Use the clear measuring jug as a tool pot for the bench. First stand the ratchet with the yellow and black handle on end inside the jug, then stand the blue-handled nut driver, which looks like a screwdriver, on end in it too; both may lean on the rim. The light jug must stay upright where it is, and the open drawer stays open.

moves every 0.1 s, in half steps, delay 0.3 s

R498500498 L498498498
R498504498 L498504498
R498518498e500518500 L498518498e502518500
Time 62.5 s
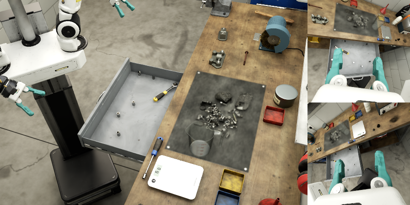C549 R383719445575565488465523409072e316638507 L457726599559566453446488417072e417642563

R498536500e500536500 L498536500e500536500
R500548500e502546498 L498546500e502548502
R500552498e503544494 L498550500e506548503
R498548498e501544496 L500546498e504546501
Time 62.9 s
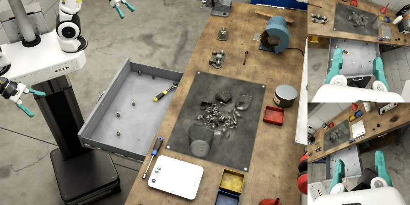C549 R383721444575565488465523409072e316639507 L457729599559566453446488417072e417644563

R498536498e499542504 L500536498e495540497
R498522498e495536509 L498522498e487532494
hold
hold
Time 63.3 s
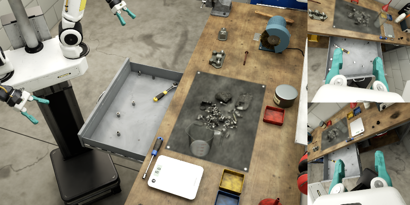C549 R383732445575565488465523409072e317648506 L457739599559566453446488417072e418653563

hold
hold
hold
L500508498500492502484
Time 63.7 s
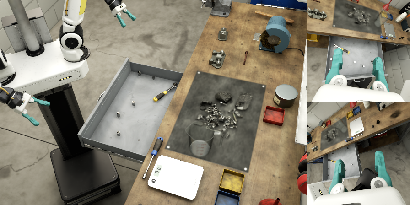C549 R383733444575565488465523409072e316653507 L457740599559566453446488417072e416657563

L503522495501484506500
L513552488502476512500
L520580483500470514500
L525598478500466516500
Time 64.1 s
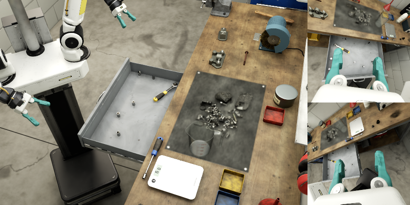C549 R383734444575565488465523409072e316653507 L457742599560567455449488415072e416657563

R500500500 L527604478502466516500
L525606476502468516500
L523606477502468516500
L521606477502466516500
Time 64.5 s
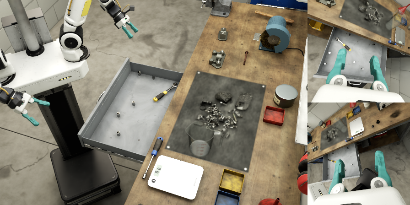C549 R383734444575565488465523409072e316653507 L462759596561572467469483406056e423660562

L521604477504468516500
L521604475504468516500
L521606475504468516500
L521606475504466516500
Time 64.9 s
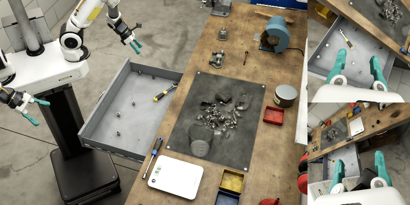C549 R383734445575565488465523409072e316653507 L468781591558579482493482402056e438670562

L521604475504466514500
L521604475504466514500e545582472
L519604477504466514500e536584471
L519606477504468514500e530586470
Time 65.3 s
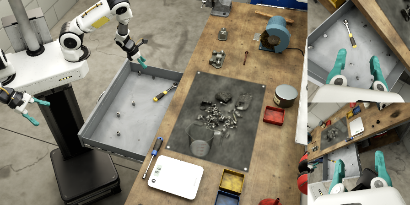C549 R383734444575565488465523409072e316653507 L473803586551586496518485403056e452685558

L519606479506468513500e524590466
L520604481506466513500
L518604483506466511500
L518602487505468509500
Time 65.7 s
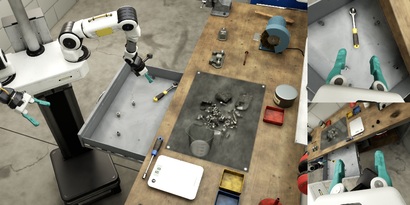C549 R383734444575565488465523409072e316653507 L477826582542591509541490409056e460702553

L517594494505472509500
L514572498503480508500
L508548503503486504500
L502522502
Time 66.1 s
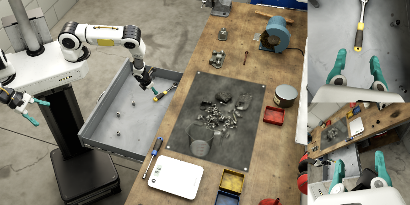C549 R383734444575565488465523409072e316653507 L481848579530593520561497421056e462722546

hold
hold
L500498502
hold
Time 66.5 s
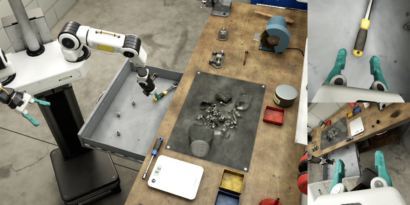C549 R383734444575565488465523409072e316653507 L483857579526594524568500427056e461734544

hold
L498498500
hold
L496496501
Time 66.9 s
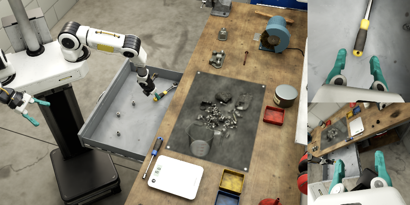C549 R383734444575565488465523409072e316653507 L483857579526594524568500427056e461734544

hold
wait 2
L505520505498500500500
L510542511
L510546511
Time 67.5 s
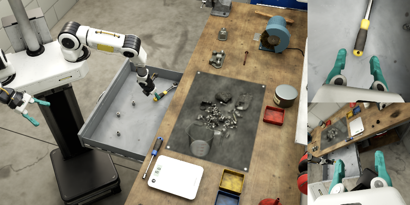C549 R383734444575565488465523409072e316653507 L483856579526593524568500427056e461733544

L507534507
L503520504
L501512504500500500460
L498508502500500500460
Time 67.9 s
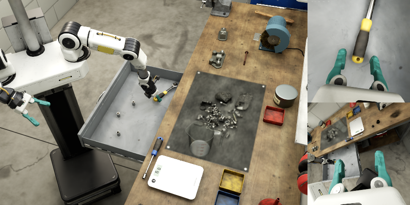C549 R383734444575565488465523409072e316653507 L485864581525594523568500427056e459740547

L500504502500500500460
hold
hold
L498498498500500498460
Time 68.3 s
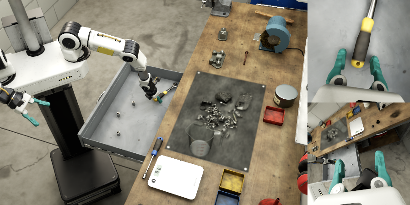C549 R383734444575565488465523409072e316653507 L486867581525594523568500427056e458744549

L498498498500500498490
L498498500500500500490
L498498500500502500490
hold
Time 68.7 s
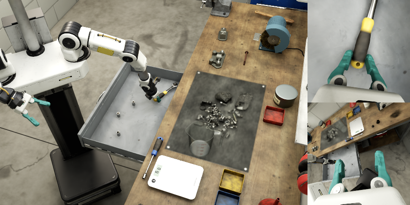C549 R383734444575565488465523409072e316653507 L486868581526594524568500427028e458745549

L498498500500500500500
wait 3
L503476504498498500500
L507450507494496499500
L514418510492494499500
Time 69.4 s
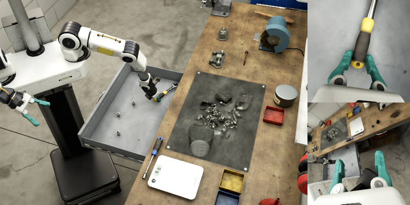C549 R383734444575565488465523409072e316653507 L486868581526594524568500426028e458745548

L516398510490492499500e519392548
L517384506488490502500
L514380500488488502500
L513378490488486504500
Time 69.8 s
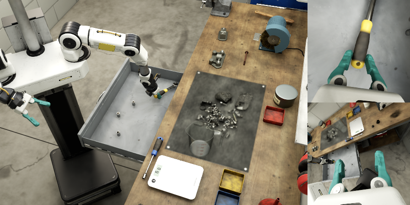C549 R383734444575565488465523409072e316653507 L487859582525594521569497428028e461735552

L512378482489482506500
L511382476487480506500
L510384470487480506500
L509384460487480506500
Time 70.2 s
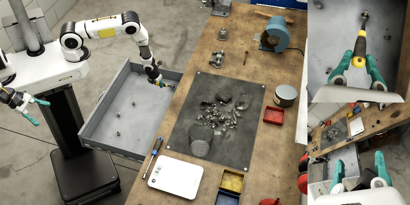C549 R383734445575565488465523409072e316653507 L490835582523596515575493435029e461710560

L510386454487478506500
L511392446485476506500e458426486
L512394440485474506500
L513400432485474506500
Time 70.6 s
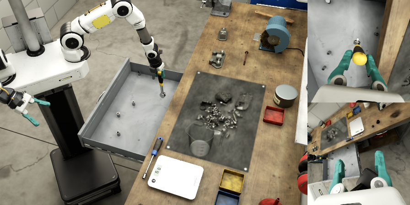C549 R383734444575565488465523409072e316653507 L492814577517598510583491445028e453689562

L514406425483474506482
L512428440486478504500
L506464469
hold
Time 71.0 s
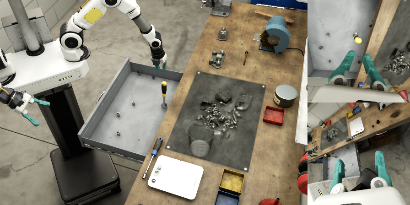C549 R383734444575565488465523409072e316653507 L495790564511599502593490463018e444675558

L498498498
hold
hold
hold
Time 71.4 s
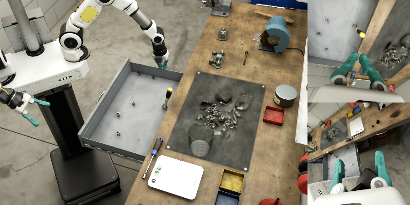C549 R383734444575565488465523409072e316653507 L497781556509600498596490473000e440671556

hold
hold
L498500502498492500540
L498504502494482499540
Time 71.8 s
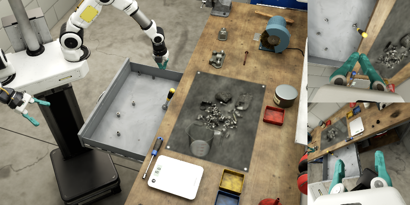C549 R383734444575565488465523409072e316653507 L497781556510600497596490473000e440670556

L500510502490472499540
L500516502488464500540
L503522504488462498540
L505528503486462498520
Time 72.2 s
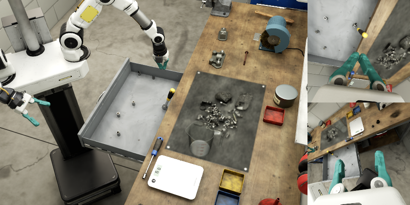C549 R383734444575565488465523409072e316653507 L497782557510599496597490479000e441671556

L505530503486462500500
L505532503486462500500
L505534503488462498500
L507536505488460498500
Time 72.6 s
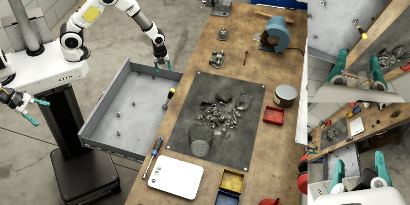C549 R383734444575565488465523409072e316653507 L498787557512599490599488506054e443674559

L507536505488460500500
L505536503486462500500
L505538503486462498500
L507538505488462498500
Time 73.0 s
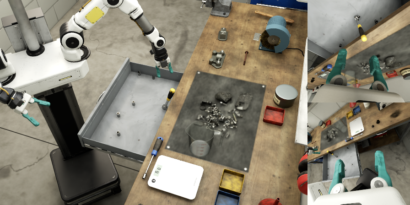C549 R383734444575565488465523409072e316653507 L500793557516598485595489531054e447679563

L506538503488462498500
L506540503488462498500
L506542501486462498500
L506540501488464500500
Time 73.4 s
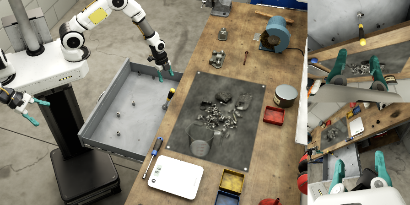C549 R383734444575565488465523409072e316653507 L502803558521596481580494560054e450686568

L506536501490468499500
L504530497492476499500
L502516500496486499500
hold
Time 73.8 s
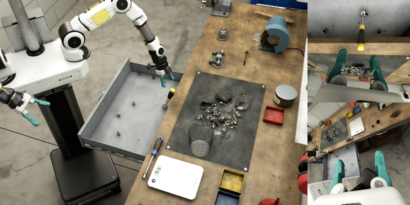C549 R383734444575565488465523409072e316653507 L504812559527594478561500579054e452694574

hold
hold
L503514495
L509532493498500498500
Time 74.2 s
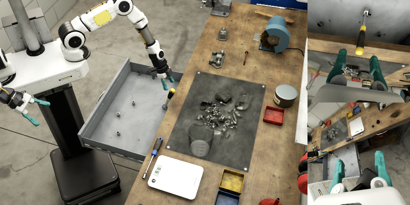C549 R383734444575565488465523409072e316653507 L505816558530593478551503586054e453698577

L511542492
L511540494
L509534495
L507530493
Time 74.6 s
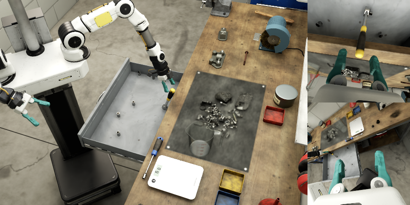C549 R383734444575565488465523409072e316653507 L506821558530593478551504586054e454702577

L503522495
L502512498500500500460
L500506498498500500460
L500502500500500500460
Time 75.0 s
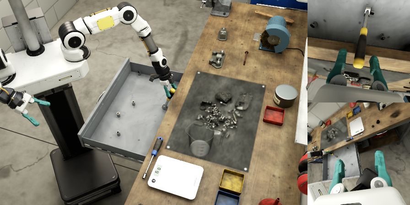C549 R383734444575565488465523409072e316653507 L509828556530593477551504586054e456710576

hold
L498500500500500500460
L498498498
hold
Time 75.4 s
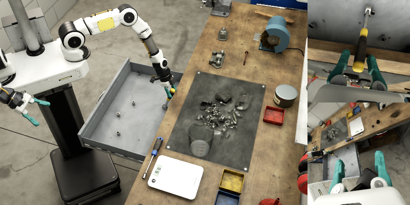C549 R383734444575565488465523409072e316653507 L509830556530593477551504586028e457712576

hold
hold
hold
L494480501498502500500
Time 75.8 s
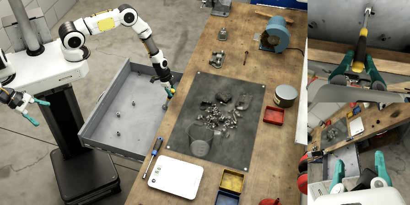C549 R383734444575565488465523409072e316653507 L509830556530593477551504586022e457712575

L490458499498504500500
L486424498496506503500
L479398493495508505500
L475386483495510505500
L474384473494512503500e468404470
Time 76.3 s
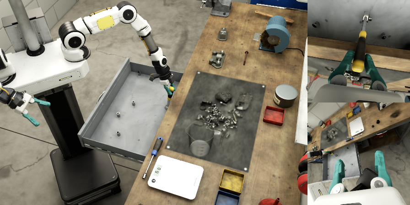C549 R383734444575565488465523409072e316653507 L508826556530592476553505585022e456709576

L477388463494514501500e465412464
L482392456492514501500
L487394447492514499500
L492398439493514495500
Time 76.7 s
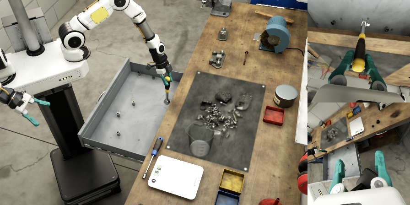C549 R383734444575565488465523409072e316653507 L504805553526592471558509581022e450689573

L496402430493512493500
L502404423491512491500
L511410418490512489500
L516418413490510485500
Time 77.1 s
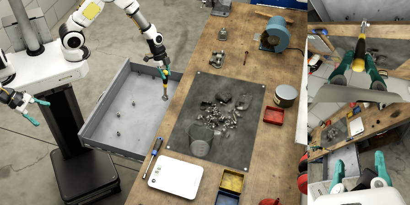C549 R383734444575565488465523409072e316653507 L501781541524590464566512574022e442674566

L524424410490508485500
L530430407490508483500
L533438405489508481500
L539442404489506481500
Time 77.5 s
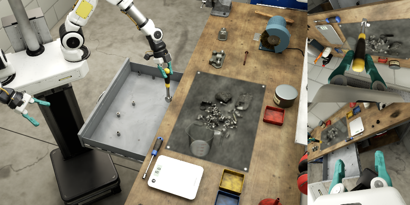C549 R383734444575565488465523409072e316653507 L504764523528585456572511568022e434666560

L543448403489506481500
L547454403489506481500
L553460402489504479500
L555468404489504479500
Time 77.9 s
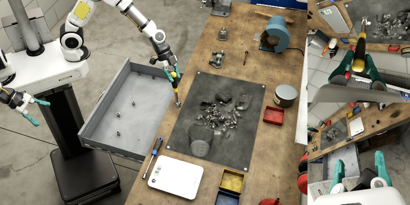C549 R383734444575565488465523409072e316653507 L512752503535579449577507564022e434665554

L556480406489504481500
L553490414490504485500
L540502438492502489500
L523512463495500493500
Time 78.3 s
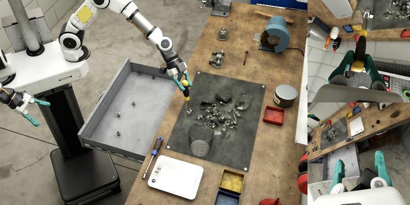C549 R383734444575565488465523409072e316653507 L524745483543570443580500560022e440670547

L508508487497500494500
hold
L497498505
hold
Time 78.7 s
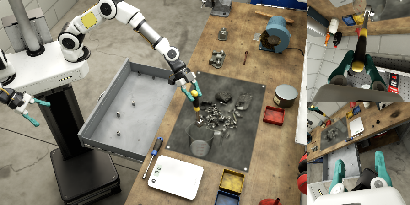C549 R383734444575565488465523409072e316653507 L531747471546565439581498559021e447679541

hold
L498534502500500500500
L498570502500500502500
L497588505
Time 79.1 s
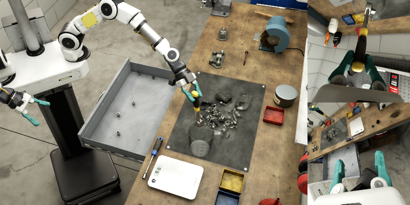C549 R383734444575565488465523409072e316653507 L531747470547564439581497559021e448680541

L497588505500500502500
L495588505
L494584503
L494580503
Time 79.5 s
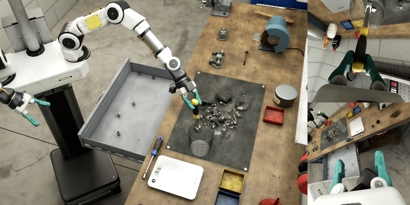C549 R383734444575565488465523409072e316653507 L532759470546564439581498559021e453686542

L496568503
L496554503
L494540503
L494522503
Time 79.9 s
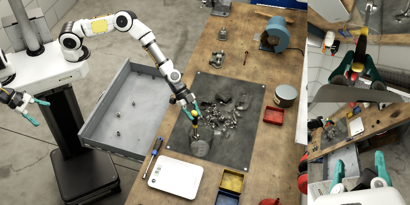C549 R383734444575565488465523409072e316653507 L532780471546565439581498559021e459700545

L496510503500500502535
hold
L496502501502500500500
hold
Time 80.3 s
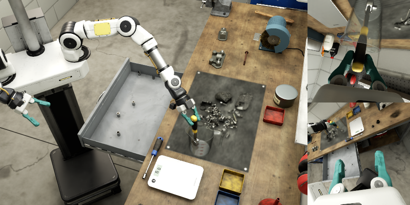C549 R383734444575565488465523409072e316653507 L532787471546565439581499559021e461708546

L498500500
hold
hold
hold
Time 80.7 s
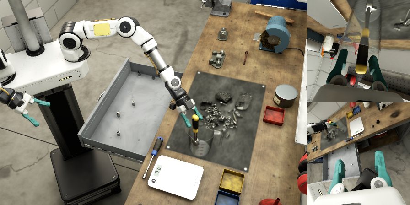C549 R383734444575565488465523409072e316653507 L532788471546565440581498559056e461708545

hold
hold
L489484510
L483468521
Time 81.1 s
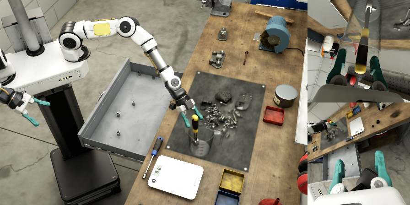C549 R383734444575565488465523409072e316653507 L532788471546565440581498559056e461708545

L474456532504506501500
L468456535508514501503
L466470529512522500500
L465490525516530502500
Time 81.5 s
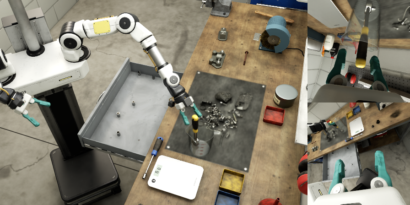C549 R383734444575565488465523409072e316653507 L530784473545566440581498559056e460705548

L459508522518534502500
L453520523518534502500e493484493
L446532520516534502500
L440542516516534502500
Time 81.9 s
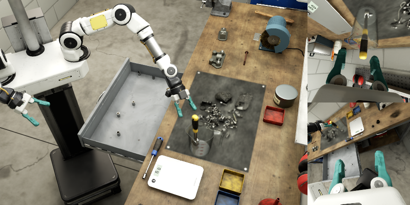C549 R383734444575565488465523409072e316653507 L523780479535571439590494544057e457695551

L437550511516534502500
L434556505516534502500
L437558497516534500500
L438560492516534500500
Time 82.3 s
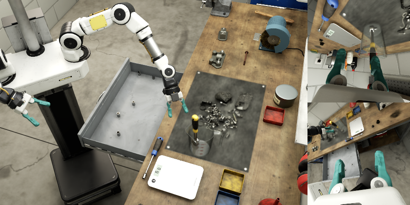C549 R383734444575565488465523409072e316653507 L512787483520579442598491520059e457694550

L442562488514534502500
L448562487514534502500
L451564482514534500500
L459564479514534500500
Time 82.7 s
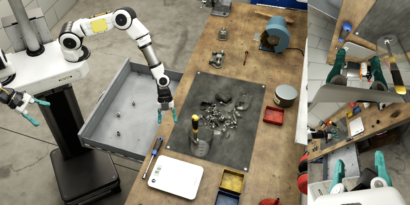C549 R383734444575565488465523409072e316653507 L500800481506585448599490495059e458697546

L469552482510526501500
L482536486508516499500
L491518495504508499500
hold
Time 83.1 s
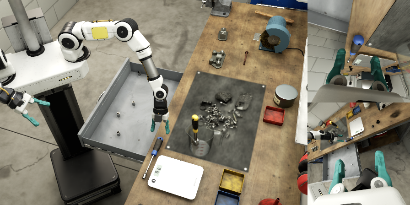C549 R383734444575565488465523409072e316653507 L491814477493590457595493470059e459706538

hold
hold
hold
L497520490500500498500
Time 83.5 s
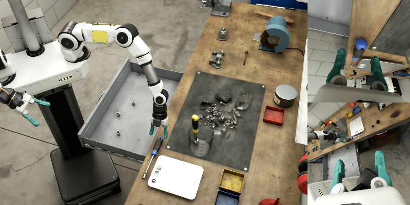C549 R383734444575565488465523409072e316653507 L489818476490591459593494464059e459710534

L498540482
L496544482500500498500
L496534486
L495522493
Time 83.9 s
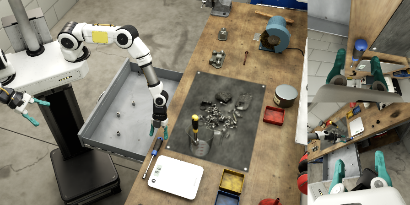C549 R383734444575565488465523409072e316653507 L489821475491591459593493464059e459712533

L495512497500500500460
L496506499500500500460
L496502501500500498460
L498500500500500498460
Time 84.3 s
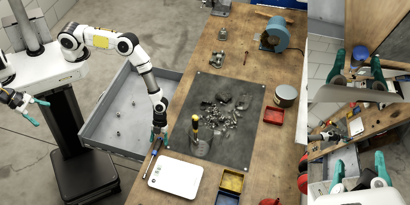C549 R383734444575565488465523409072e316653507 L489827472491591459593493464059e459719530

L498498500500500500467
hold
hold
hold
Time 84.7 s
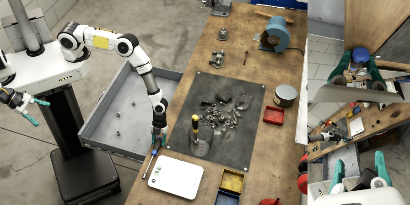C549 R383734444575565488465523409072e316653507 L489828472492591459593493464032e459720530

hold
L498482500503502495500
L502460502507502491500
L508430503514504484500
L512406502519508479500
L522388501523510477500
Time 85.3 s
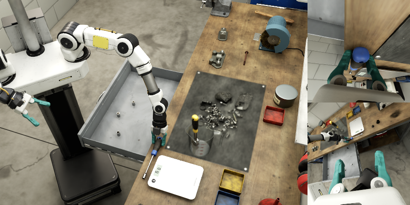C549 R383734444575565488465523409072e316653507 L489827472492591460593492464032e459719529

L530386500525510474500
L538386499524510472500
L544388500524510470500
L549388501524508470500e442450462
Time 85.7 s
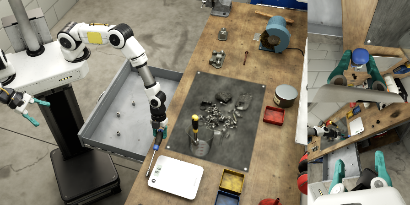C549 R383734444575565488465523409072e316653507 L491813472502595470590485459032e453701523

L551392503524510470500
L555392503524512470500
L559394504524512470500
L563396505524510468500
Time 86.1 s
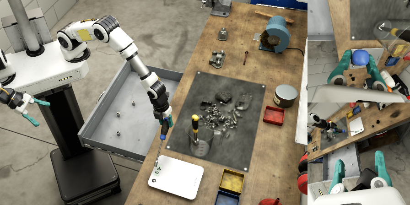C549 R383734444575565488465523409072e316653507 L500791472519597486583477449031e441687515

L566400509524510468500
L568404511524512468500
L568412511524512470500
L568420513524510470500
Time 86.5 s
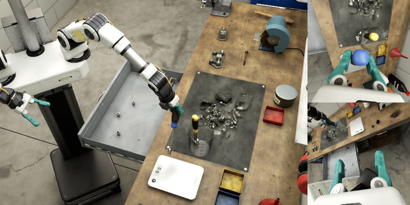C549 R383734444575565488465523409072e316653507 L513767473540592502571470437031e435683511

L571428515526510470500
L569442515526510468500
L560460514524510470500
L542482510521508475500
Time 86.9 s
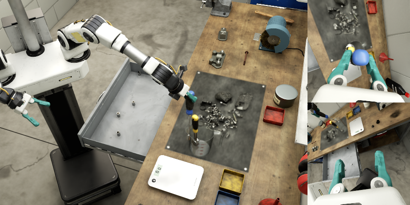C549 R383734444575565488465523409072e316653507 L526751475557582512561468427031e434684509

L523498509516506482500
L507504505
L498500502
hold
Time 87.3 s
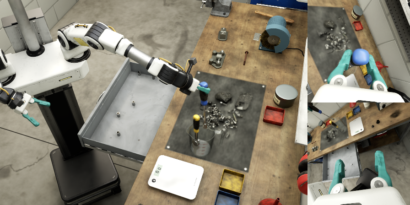C549 R383734444575565488465523409072e316653507 L540741478572566521550471418031e436690507

hold
hold
hold
hold
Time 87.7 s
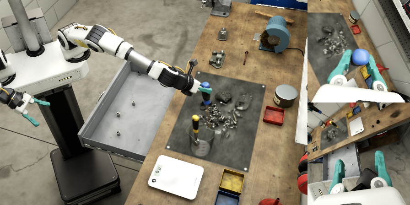C549 R383734444575565488465523409072e316653507 L542741478577560523546473416031e436692506

L494498503
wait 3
L498534500499500504500
L500570500497502510500
L502590500496504513500
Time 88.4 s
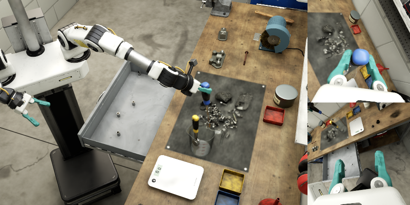C549 R383734444575565488465523409072e316653507 L542742478577560522546473416031e436692506

L502592500494504515500
L502590498493502511500
L498586500495502509500
L496578501
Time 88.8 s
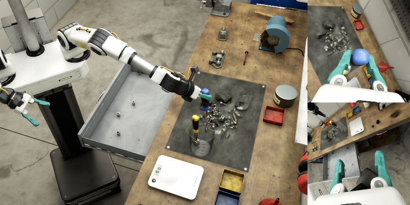C549 R383734444575565488465523409072e316653507 L543754478573565521547474416031e439697506

L496566501
L496552503
L496538503
L496522503
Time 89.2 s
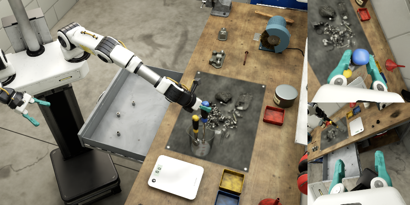C549 R383734444575565488465523409072e316653508 L543772478569570518547475416031e444708506

L496508503500500500528
hold
L496506501500500502500
hold
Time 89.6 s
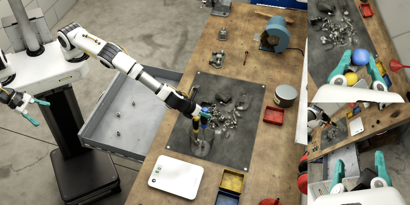C549 R383734444575565488465523409072e316653507 L544781478569570518547475416031e445714506

hold
hold
hold
L496496501
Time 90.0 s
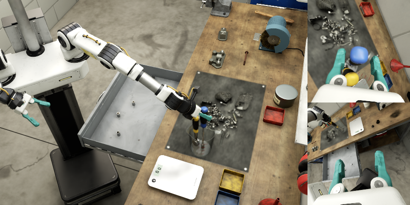C549 R383734444575565488465523409072e316653507 L544782478569570518548475416059e445715506

hold
hold
hold
hold
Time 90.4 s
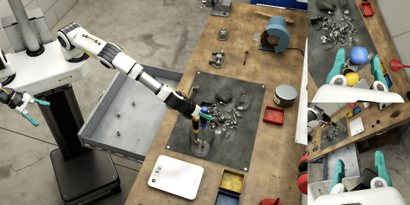C549 R383734444575565488465523409072e316653507 L543782478569570518547475416059e445715506

L496496503
hold
L496496503
hold
hold
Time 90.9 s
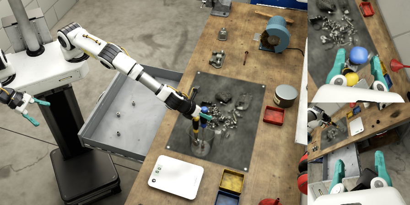C549 R383734444575565488465523409072e316653507 L543782478569570518548475416059e445715506

hold
L488484500
L475468497500500500513
L463448493504498501500
L454434490506494501500
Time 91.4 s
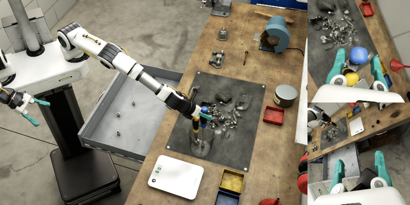C549 R383734444575565488465523409072e316653507 L543782478569571518548475416059e445715506

L458420488504496499500
L466410488500502498500
L471406494498504500500
L474408500498502502500
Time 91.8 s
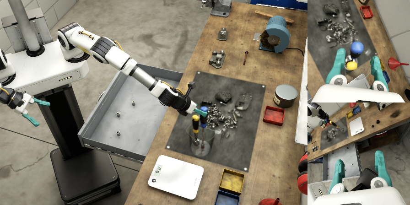C549 R383734444575565488465523409072e316653507 L536771476568570521549477416067e440705503

L476424501498500502500
L480442501498500500500
L488468502
L494488501
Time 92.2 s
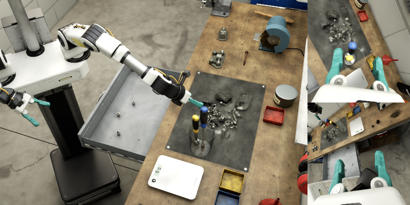C549 R383734444575565488465523409072e316653507 L532755475569570518547476415072e433690504

hold
hold
hold
hold
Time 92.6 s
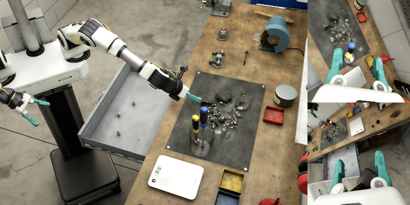C549 R383734444575565488465523409072e316653507 L529748474569571518547475415072e431685506

hold
hold
hold
hold
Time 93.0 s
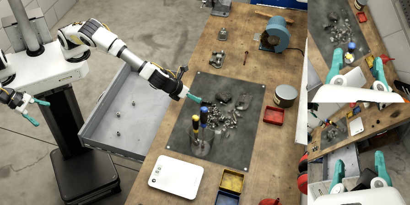C549 R383734444575565488465523409072e316653507 L529748474569571518547475415072e431685506

hold
hold
hold
hold
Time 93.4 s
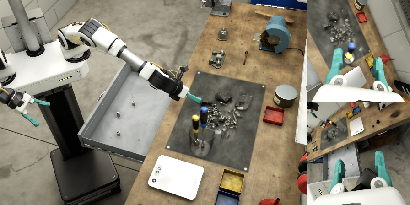C549 R383734444575565488465523409072e316653507 L529748474569571518547475415072e431685506

done
